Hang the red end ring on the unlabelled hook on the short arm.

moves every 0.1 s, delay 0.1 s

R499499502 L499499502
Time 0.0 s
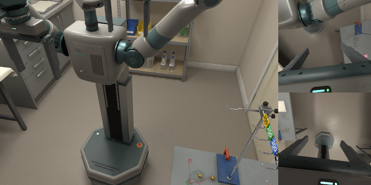C541 R424597386500600500405500531128e375547454 L493585436500600500595500469128e567553456

L502504501500499500500
L507511499500498500500
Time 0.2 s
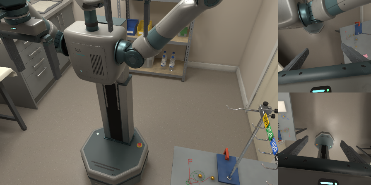C541 R424597386500600500405500531128e375547454 L493585436500600500595500469128e567553456

L516524495500491500500
L525538491500481500500
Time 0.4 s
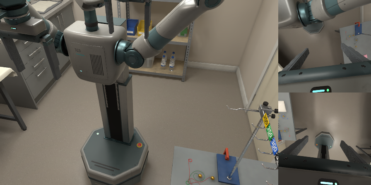C541 R424597386500600500405500531128e375547454 L494588435500600500596500470128e568554456

L531546489500470500500
L532547489500463500460
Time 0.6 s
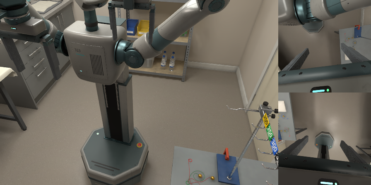C541 R424597386500600500405500531128e375547454 L499594433500600500598500482128e572558456

L529544490499459500460
L527542491499457499460
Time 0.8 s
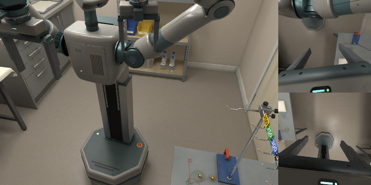C541 R424597386500600500405500531128e375547454 L506604430499600500599500510088e580566457

L526542491500456499460
L526542491500456500462
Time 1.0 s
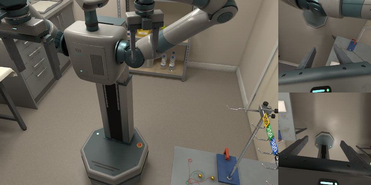C541 R424597386500600500405500531128e375547454 L509610429500600500596500529056e583568458

L527542490500456500500
L527543490499457500500
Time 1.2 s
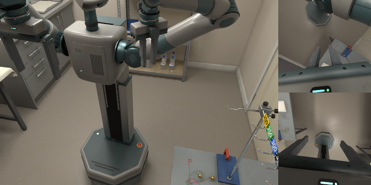C541 R424596386500600500405500531128e375547454 L514617427500600500585500553033e587574459

L528543490500457499500
L527543491500457499500
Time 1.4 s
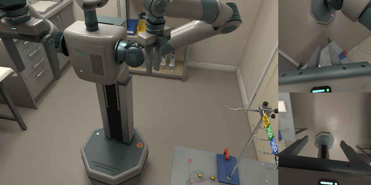C541 R424597386500600500405500531128e375547454 L518625425499600500569500572033e591580459

L526543491500456499500
L526544491499456499500e520553495
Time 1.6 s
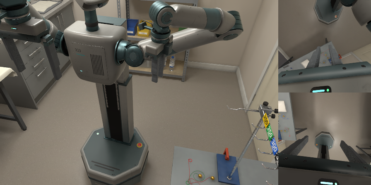C541 R424597386500600500405500531128e375547454 L524634423499600501543500590033e597592459

L525541491499459499500e518555494
L522537492499463499500e514547498
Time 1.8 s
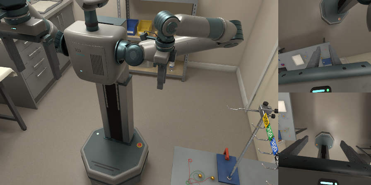C541 R424597386500600500405500531128e375547454 L528640422499600500525500597033e598596458

L520534493500466499500e510522517
L520535493500465499500e504489542
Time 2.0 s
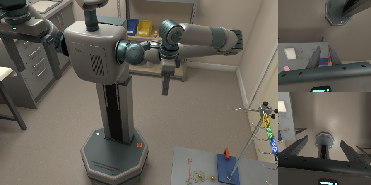C541 R424597386500600500405500531128e375547454 L531646420499600500504500600033e601606458

L523539493500461499500e500474552
L525542493499458499500e498475548
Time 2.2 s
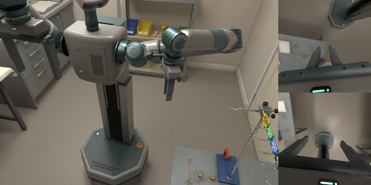C541 R424597386500600500405500531128e375547454 L535652418500600501484499599033e602606463

L526544492499457499500
L526544491499457499500
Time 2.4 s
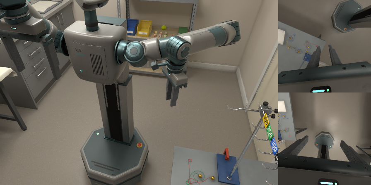C541 R424596387500600500405500531128e375547454 L539660417500600501460499592033e602601471

R500500500 L525544490499457500500
L525544490498456499500
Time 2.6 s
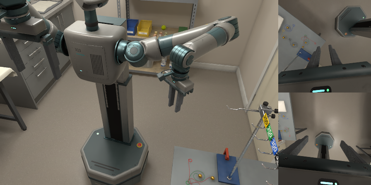C541 R424596386500600500405500531128e375547454 L543667415500600501438499579033e601599476

L523544492498456499500
L522544493499456499500
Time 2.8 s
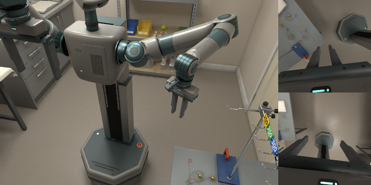C541 R424597386500600500405500531128e375547454 L549677413500600501417499555033e601597479

L522544493499457499500
L522544492499456500500
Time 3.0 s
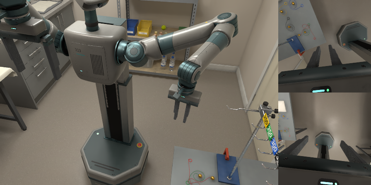C541 R424596386500600500405500531128e375547454 L552685412500600501405499533033e600596478

L522544492499456499500
L520544492499456499500
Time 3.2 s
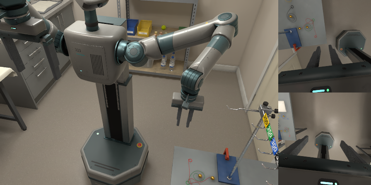C541 R424597386500600500405500531128e375547454 L555691411500600501401499514033e600596478

L519543493499457499500
L518543494499457500500
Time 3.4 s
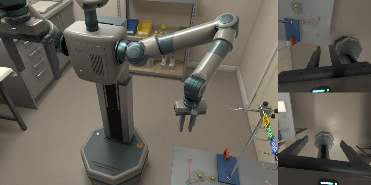C541 R424597386500600500405500531128e375547454 L559698409500600501401500488033e601597475

L518543495499457500500e504516485
L517542495500456499500
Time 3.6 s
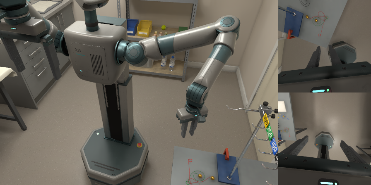C541 R424597386500600500405500531128e375547454 L562706408499600500407500464033e601598473

L515542495500456499500
L514542495500456499500
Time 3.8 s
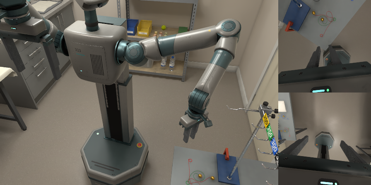C541 R424596386500600500405500531128e375547454 L565713407500600500419500442033e602601470

L513542495499456499500
L513544496499457499500
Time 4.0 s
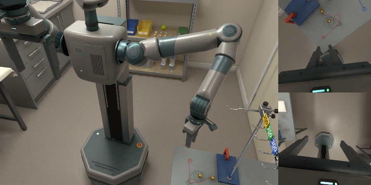C541 R424597386500600500405500531128e375547454 L567720406500600501436500423033e602604467

L513546496499458499500
L512547497500466500500
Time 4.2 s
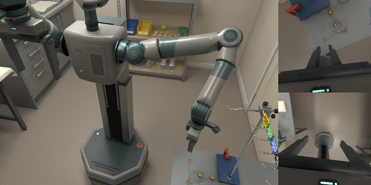C541 R424597386500600500405500531128e375547454 L569728405500600500458500409033e603607464

L510546497500475500500
L508538498499485500500
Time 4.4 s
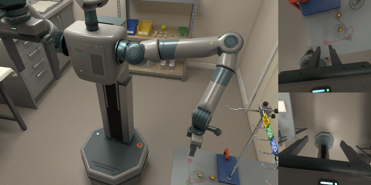C541 R424597386500600500405500531128e375547454 L571736404500600500477500403033e603612460

L505528499
L502515500
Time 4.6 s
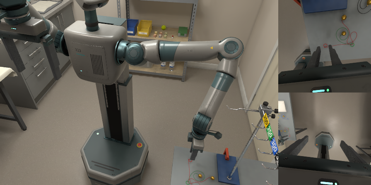C541 R424597386500600500405500531128e375547454 L573744403499600500486500401033e603617456

L500506501500500499500
hold
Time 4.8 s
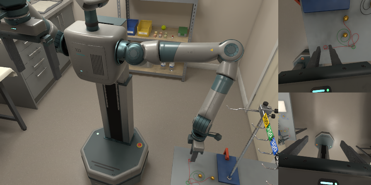C541 R424597386500600500405500531128e375547454 L573746403500600500486500401033e603617456

hold
hold
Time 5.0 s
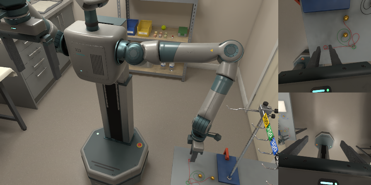C541 R424597386500600500405500531128e375547454 L573746403500600500486500401033e603618455

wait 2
L499497502
hold
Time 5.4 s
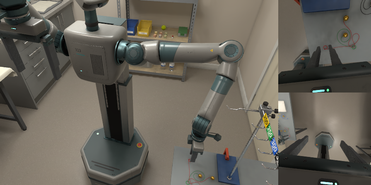C541 R424597386500600500405500531128e375547454 L573746403500600500486500401033e603618455

hold
hold
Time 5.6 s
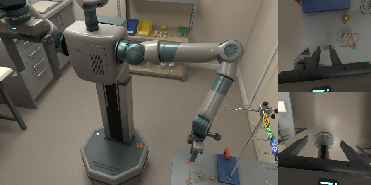C541 R424597386500600500405500531128e375547454 L573746403500600500486500401033e603618455

hold
L499506499
L498513498
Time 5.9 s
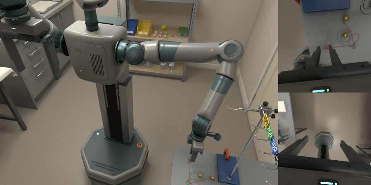C541 R424597386500600500405500531128e375547454 L573746403500600500486500401033e603618455

L498517498
L499516499
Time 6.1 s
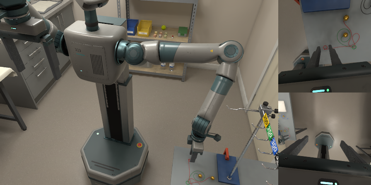C541 R424596386500600500405500531128e375547454 L573747403500600500486500401033e603619454

L499512500
L500507501
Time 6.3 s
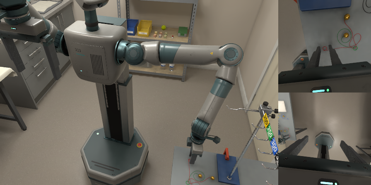C541 R424597386500600500405500531128e375547454 L573750402500600500486500401033e603621453

L499503502
hold
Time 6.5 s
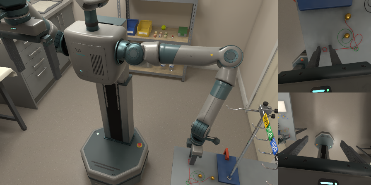C541 R424597386500600500405500531128e375547454 L573752402500600500486500401033e603622452

L499500501
hold
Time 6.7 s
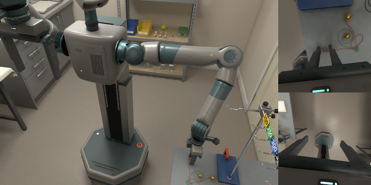C541 R424596386500600500405500531128e375547454 L573753403500600500486500401033e603622452

L499500501500500500467
hold
hold
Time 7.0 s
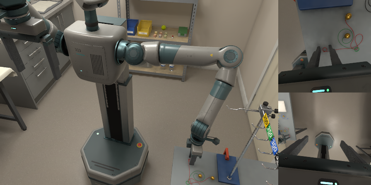C541 R424596386500600500405500531128e375547454 L573753403500600500486500401033e603623452

hold
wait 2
L499491501
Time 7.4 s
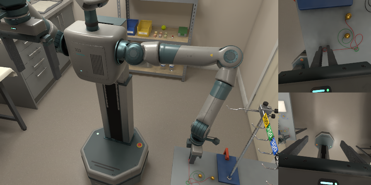C541 R424597386500600500405500531128e375547454 L573753402500600500486500401018e603623452

L498481502
L497461501499500499500
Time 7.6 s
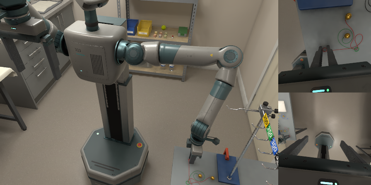C541 R424597386500600500405500531128e375547454 L573752403500600500486500401018e603621453

L495444501499500497500e502475524
L494429499498500493500
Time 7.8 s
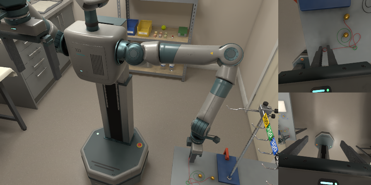C541 R424597386500600500405500531128e375547454 L573748402501600500486500401018e603619454

L493421497497500489500
L495417494497501484500
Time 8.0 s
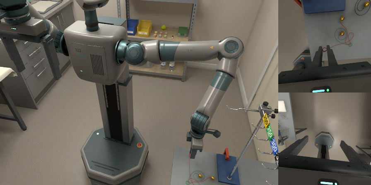C541 R424597386500600500405500531128e375547454 L572737402503600499486499401018e603614459

L497415491496501480500
L501414486496501477500
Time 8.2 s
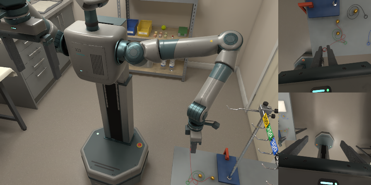C541 R424596386500600500405500531128e375547454 L570719401514599496485498401018e603609464

L504414482495501476500
L510414476495500475500
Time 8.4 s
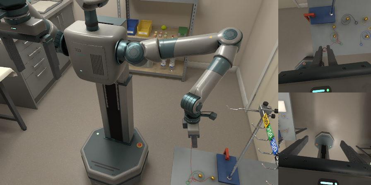C541 R424597386500600500405500531128e375547454 L570709399523597494484498401018e603608464

L513417473495500476500
L513433477497500480500
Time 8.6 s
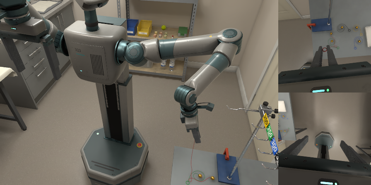C541 R424597386500600500405500531128e375547454 L572691394540591490483497401018e603610459

L511451482498500485500
L509466487498500489500
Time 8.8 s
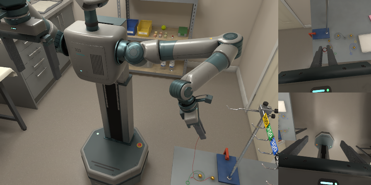C541 R424597386500600500405500531128e375547454 L574682391547587489483497402018e602611457

L508472489498500491500
L507473490498500492500
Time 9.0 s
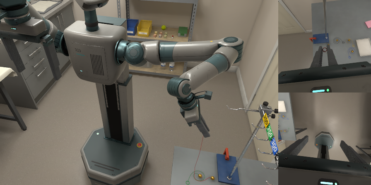C541 R424597386500600500405500531128e375547454 L576676388553584488483497402018e602614454

L507473490499500492500e497506485
L508472489499500492500e495493487
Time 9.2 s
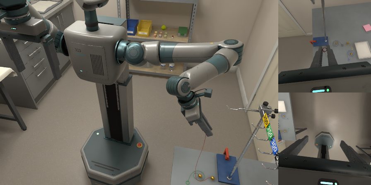C541 R424597386500600500405500531128e375547454 L577672387557581487482497402018e602616452

L509471488498500491500e492479489
L509470486498500490500e491473489
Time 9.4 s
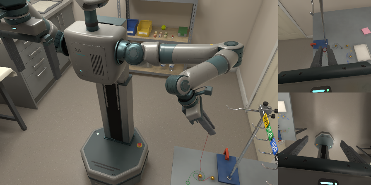C541 R424597386500600500405500531128e375547454 L578667385560579487482497402018e601615449

L509468486497501490500e490472491
L509468485498501490500e490472491
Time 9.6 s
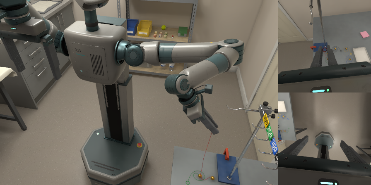C541 R424597386500600500405500531128e375547454 L580662382565575486482497402018e600611448

L511465483497501488500e485461492
L514461479497501485500e477444491
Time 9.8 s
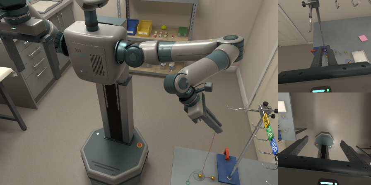C541 R424597386500600500405500531128e375547454 L582657379569571485482497402018e598606446

L514458478497501484500e470435492
L511459480497501486500e468437494
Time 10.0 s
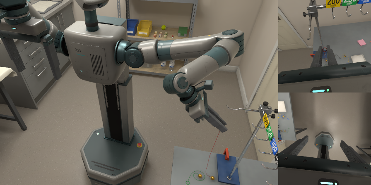C541 R424597386500600500405500531128e375547454 L584651376574565484482497402018e595598445

L506462488498501490500e470445500
L501463496499501494500e473451507
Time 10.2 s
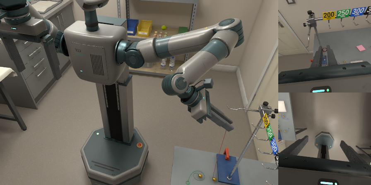C541 R424597386500600500405500531128e375547454 L587643371581556483481498402018e587582444

L496465504e474455512
L491467510500501499500e474457515
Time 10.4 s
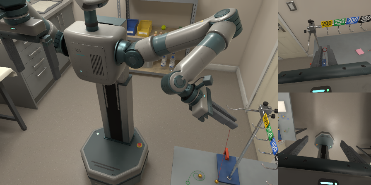C541 R424597386500600500405500531128e375547454 L587639370582554482480498402018e585578445

L487472515e477464515
L484478518501501500500
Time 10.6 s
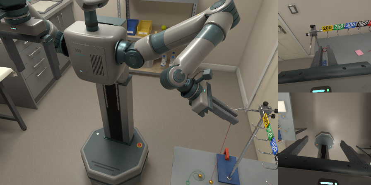C541 R424596386500600500405500531128e375547454 L586632372583553482480498402018e579567449

L484485521
L486492522
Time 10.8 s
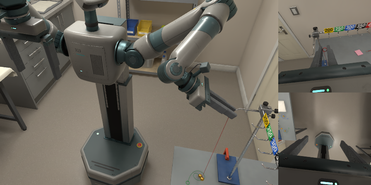C541 R424596386500600500405500531128e375547454 L584629374583553481479498402018e577565450

L491496525501500500500
L495498527
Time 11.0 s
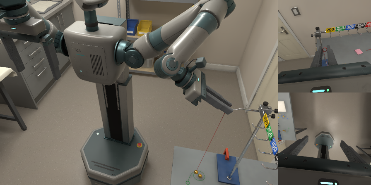C541 R424597386500600500405500531128e375547454 L581628377583553481479499402018e577564452

L498498527
L500499525
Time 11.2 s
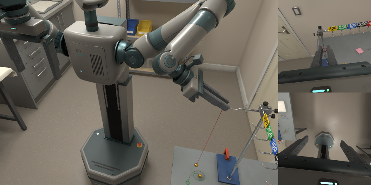C541 R424597386500600500405500531128e375547454 L580627381583553481478499402018e577563455

L501499518
L501499511
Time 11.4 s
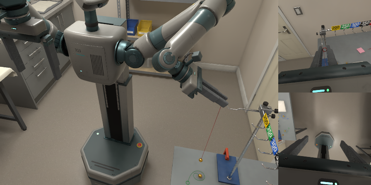C541 R424597386500600500405500531128e375547454 L580627386582553481478499402018e578563458

hold
hold
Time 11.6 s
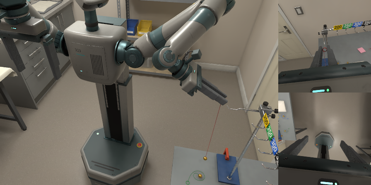C541 R424596386500600500405500531128e375547454 L581627388582553482479499402018e579564460

hold
hold
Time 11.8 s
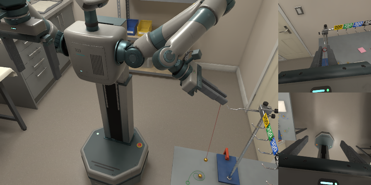C541 R424597386500600500405500531128e375547454 L581627388583554482479500402018e579564460

hold
hold
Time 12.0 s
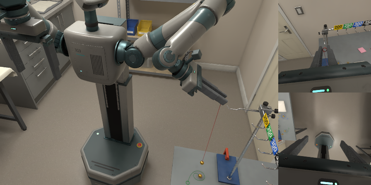C541 R424597386500600500405500531128e375547454 L581627388583553482479500402018e579564460

hold
L499499502
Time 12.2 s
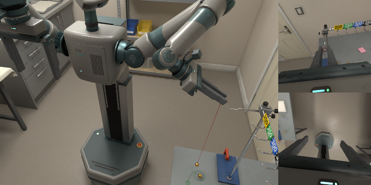C541 R424597386500600500405500531128e375547454 L581627388583553482479500402018e579564460

hold
hold
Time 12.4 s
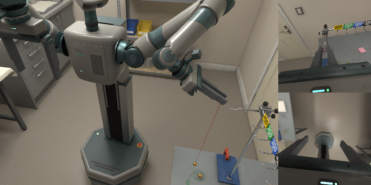C541 R424597386500600500405500531128e375547454 L581627388583553482479500402018e579564460

L499498502
hold
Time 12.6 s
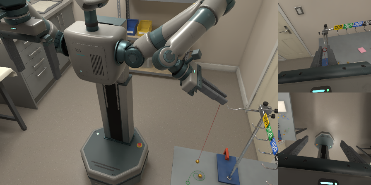C541 R424597386500600500405500531128e375547454 L581627388583553482479500402018e579564460

L499498502
hold
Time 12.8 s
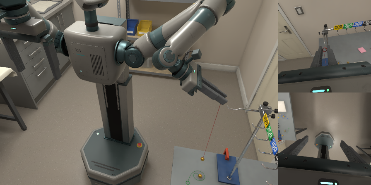C541 R424597386500600500405500531128e375547454 L581627388583553482479500402018e579564460

hold
hold
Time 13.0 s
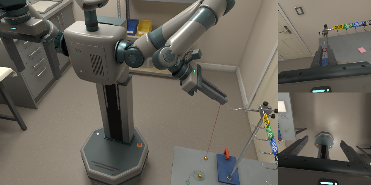C541 R424597386500600500405500531128e375547454 L581627388583553482479500402018e579564460

hold
hold
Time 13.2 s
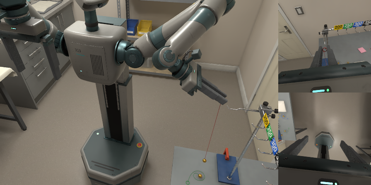C541 R424597386500600500405500531128e375547454 L581627388583553482479500402018e579564460

hold
hold
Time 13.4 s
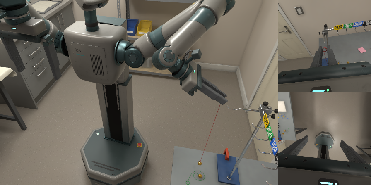C541 R424597386500600500405500531128e375547454 L581627388583553482479500402018e579564460

hold
hold
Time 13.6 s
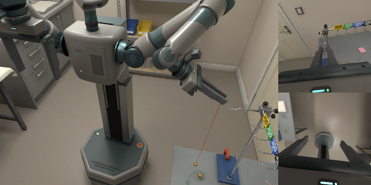C541 R424597386500600500405500531128e375547454 L581627388583553482479500402018e579564460

hold
hold
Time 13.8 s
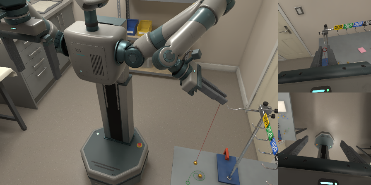C541 R424597386500600500405500531128e375547454 L581627388583553482479500402018e579564460

hold
L502501500e497496498
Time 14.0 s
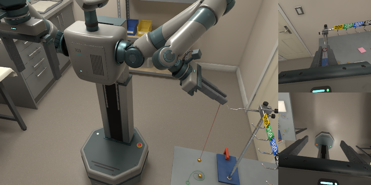C541 R424597386500600500405500531128e375547454 L581627388583553482479500402018e579564460

L504505499e495494498
L507508499e494494498
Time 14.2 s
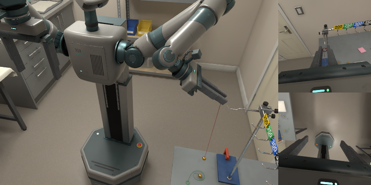C541 R424596386500600500405500531128e375547454 L581628388583553482479500402018e578563460

L508511499e496496499
L509510499e499500498
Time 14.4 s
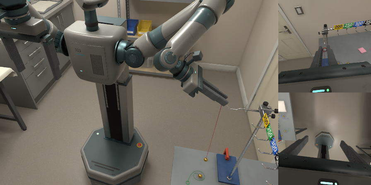C541 R424597386500600500405500531128e375547454 L582629388583553482479500402018e578562460

L509510500
L508509500
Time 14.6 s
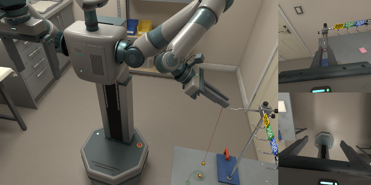C541 R424597386500600500405500531128e375547454 L584631387583553482479500402018e578562460

L508509500
L508507500
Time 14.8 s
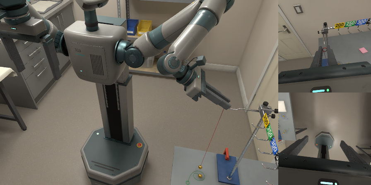C541 R424597386500600500405500531128e375547454 L585633387582554482479500402018e579563460

L507505500
L507503500
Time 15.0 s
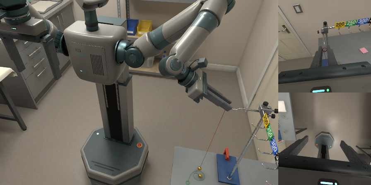C541 R424597386500600500405500531128e375547454 L587634387583554482479500402018e579564460

L507502500
L506502500
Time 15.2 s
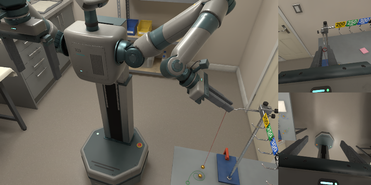C541 R424597386500600500405500531128e375547454 L588635386583553482479500402018e580564460

L504501500
L502500501
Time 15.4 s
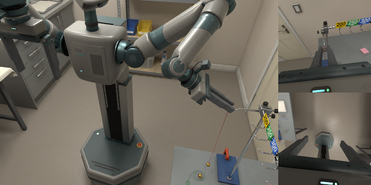C541 R424597386500600500405500531128e375547454 L589636386582554482479500402018e580565460

hold
hold
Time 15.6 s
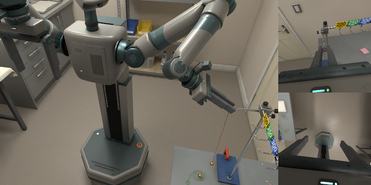C541 R424597386500600500405500531128e375547454 L590636386583554482479500402018e581565460

hold
hold
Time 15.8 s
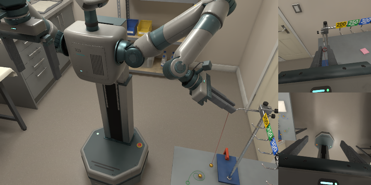C541 R424597386500600500405500531128e375547454 L590636386583553482479500402018e581566461

hold
hold
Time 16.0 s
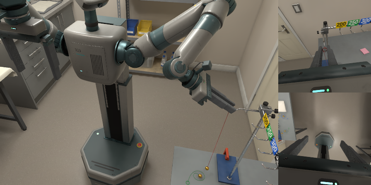C541 R424597386500600500405500531128e375547454 L590636386583553482479500402018e581566461

hold
hold
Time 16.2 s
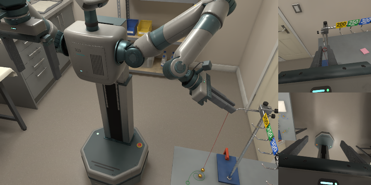C541 R424597386500600500405500531128e375547454 L590636386583553482479500402018e581566461

hold
hold
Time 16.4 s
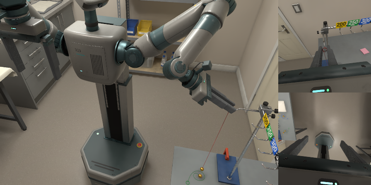C541 R424597386500600500405500531128e375547454 L590636386583553482479500402018e581566461

hold
hold
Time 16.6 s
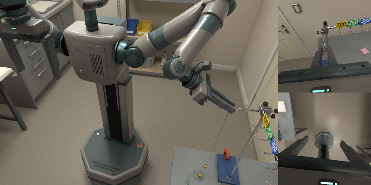C541 R424597386500600500405500531128e375547454 L590636386583553482479500402018e581566461

hold
hold
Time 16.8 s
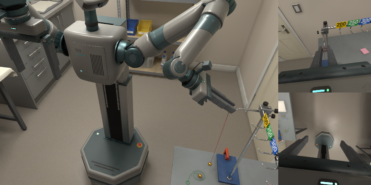C541 R424597386500600500405500531128e375547454 L590636386583553482479500402018e581566461

hold
hold
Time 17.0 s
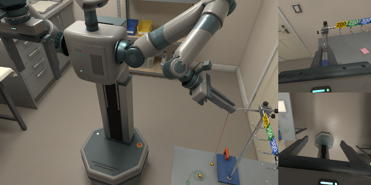C541 R424597386500600500405500531128e375547454 L590636386583553482479500402018e581565461

hold
L499499501500500500523
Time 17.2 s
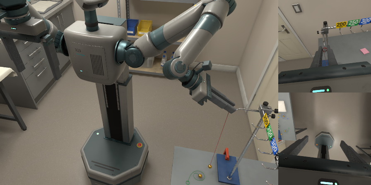C541 R424597386500600500405500531128e375547454 L590636386583553482479500402018e581565461

hold
hold
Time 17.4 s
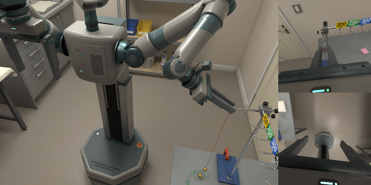C541 R424597386500600500405500531128e375547454 L590636386583553482479500402041e581566460

hold
L499498502500500500540
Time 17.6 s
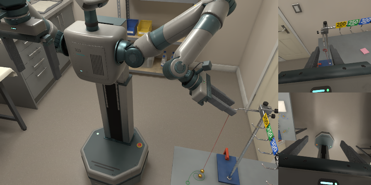C541 R424597386500600500405500531128e375547454 L590636386583554482479500402041e581566460

L494495503500500500540
L486489505500500500540
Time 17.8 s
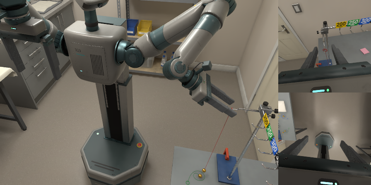C541 R424597386500600500405500531128e375547454 L590636386582554482479500402070e581566460

L471480508500500499540
L457471511499500499519e475475494
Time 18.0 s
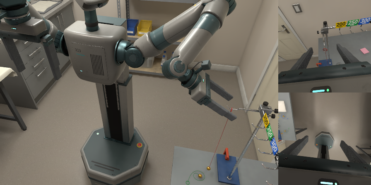C541 R424597386500600500405500531128e375547454 L588635386582554482479500402109e580565460

L446465513e467468493
L443463514500500500500e462465495
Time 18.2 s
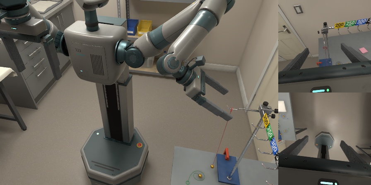C541 R424597386500600500405500531128e375547454 L582631387583553482479500402128e577561459

L450468513
L462476510
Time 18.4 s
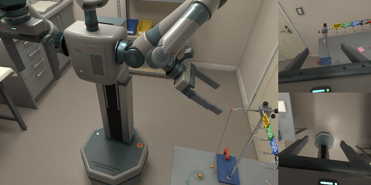C541 R424597386500600500405500531128e375547454 L573625389583553481479499402128e570555459

L478485507
hold
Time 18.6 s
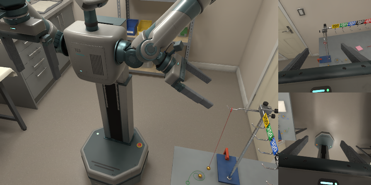C541 R423597386500600500405500531128e375547454 L565621391583553481478500402128e565551458

hold
hold
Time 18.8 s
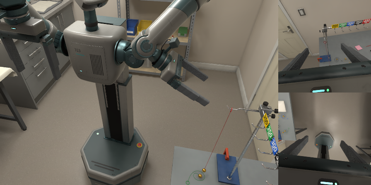C541 R424597386500600500405500531128e375547454 L563619392583553482479500402128e563549459

hold
hold
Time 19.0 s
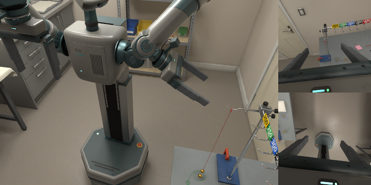C541 R424597386500600500405500531128e375547454 L563619392583553482479500402128e563549459

hold
hold
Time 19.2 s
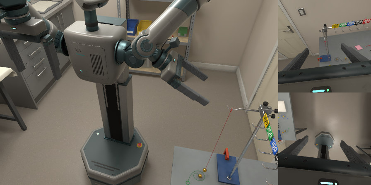C541 R424597386500600500405500531128e375547454 L563619392583553482479500402128e563549459

hold
hold
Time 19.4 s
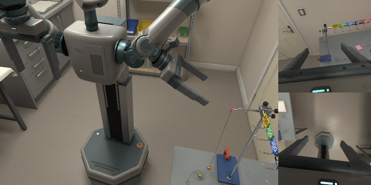C541 R424597386500600500405500531128e375547454 L563619392583553482479500402128e563549459

hold
hold
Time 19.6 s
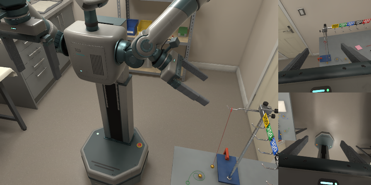C541 R424597386500600500405500531128e375547454 L563619392583553482479500402128e563549459

hold
hold
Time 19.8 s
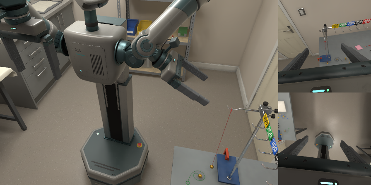C541 R424597386500600500405500531128e375547454 L563619392583553482479500402128e563549459

hold
hold
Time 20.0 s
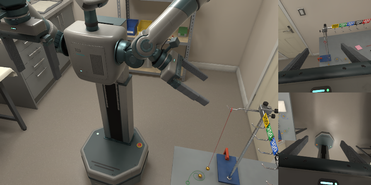C541 R424597386500600500405500531128e375547454 L563619392583553482479500402128e563549459

hold
hold
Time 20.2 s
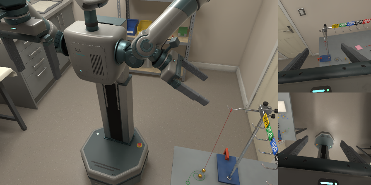C541 R424597386500600500405500531128e375547454 L563619392583553482479500402128e563549459

hold
hold
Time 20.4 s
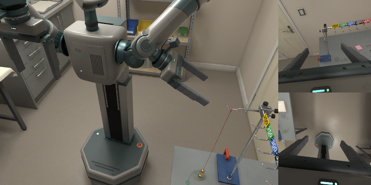C541 R424597386500600500405500531128e375547454 L563619392583553482479500402128e563549459

hold
hold
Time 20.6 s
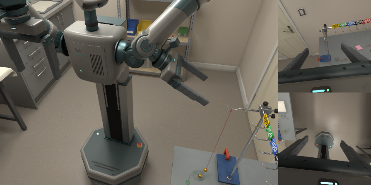C541 R424597386500600500405500531128e375547454 L563619392583553482479500402128e563549459

hold
hold
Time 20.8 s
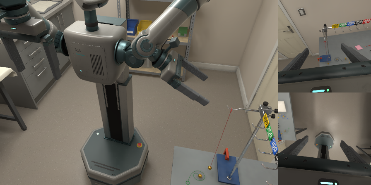C541 R424597386500600500405500531128e375547454 L563619392583553482479500402128e563549459

hold
hold
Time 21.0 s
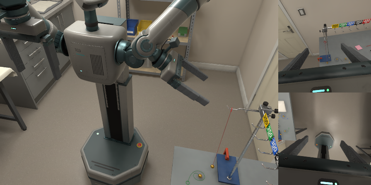C541 R424597386500600500405500531128e375547454 L563619392583553482479500402128e563549459

hold
hold
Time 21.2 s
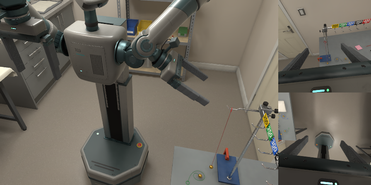C541 R424597386500600500405500531128e375547454 L563619392583553482479500402128e563549459

hold
hold
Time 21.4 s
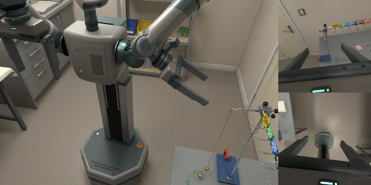C541 R424597386500600500405500531128e375547454 L563619392583553482479500402128e563549459

hold
hold
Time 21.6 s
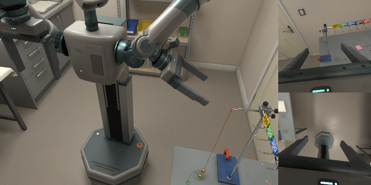C541 R424597386500600500405500531128e375547454 L563619392583553482479500402128e563549459

hold
hold
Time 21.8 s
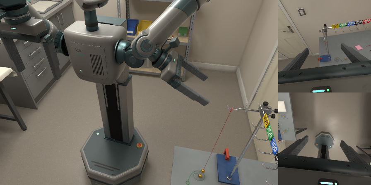C541 R424597386500600500405500531128e375547454 L563619392583553482479500402128e563549459

hold
hold
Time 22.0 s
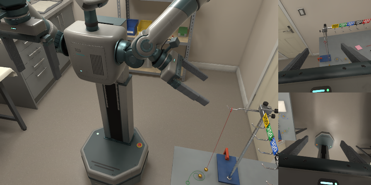C541 R424597386500600500405500531128e375547454 L563619392583553482479500402128e563549459

hold
hold
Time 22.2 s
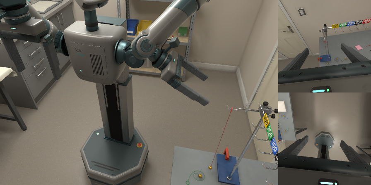C541 R424597386500600500405500531128e375547454 L563619392583553482479500402128e563549459

hold
hold
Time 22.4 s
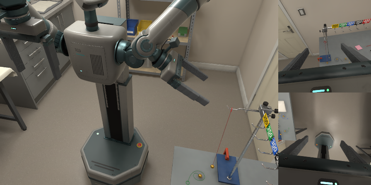C541 R424597386500600500405500531128e375547454 L563619392583553482479500402128e563549459

hold
hold
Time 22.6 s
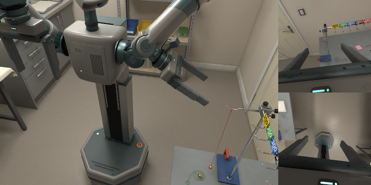C541 R424597386500600500405500531128e375547454 L563619392583553482479500402128e563549459

hold
hold
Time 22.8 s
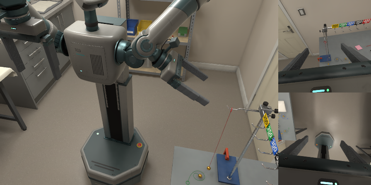C541 R424597386500600500405500531128e375547454 L563619392583553482479500402128e563549459

done
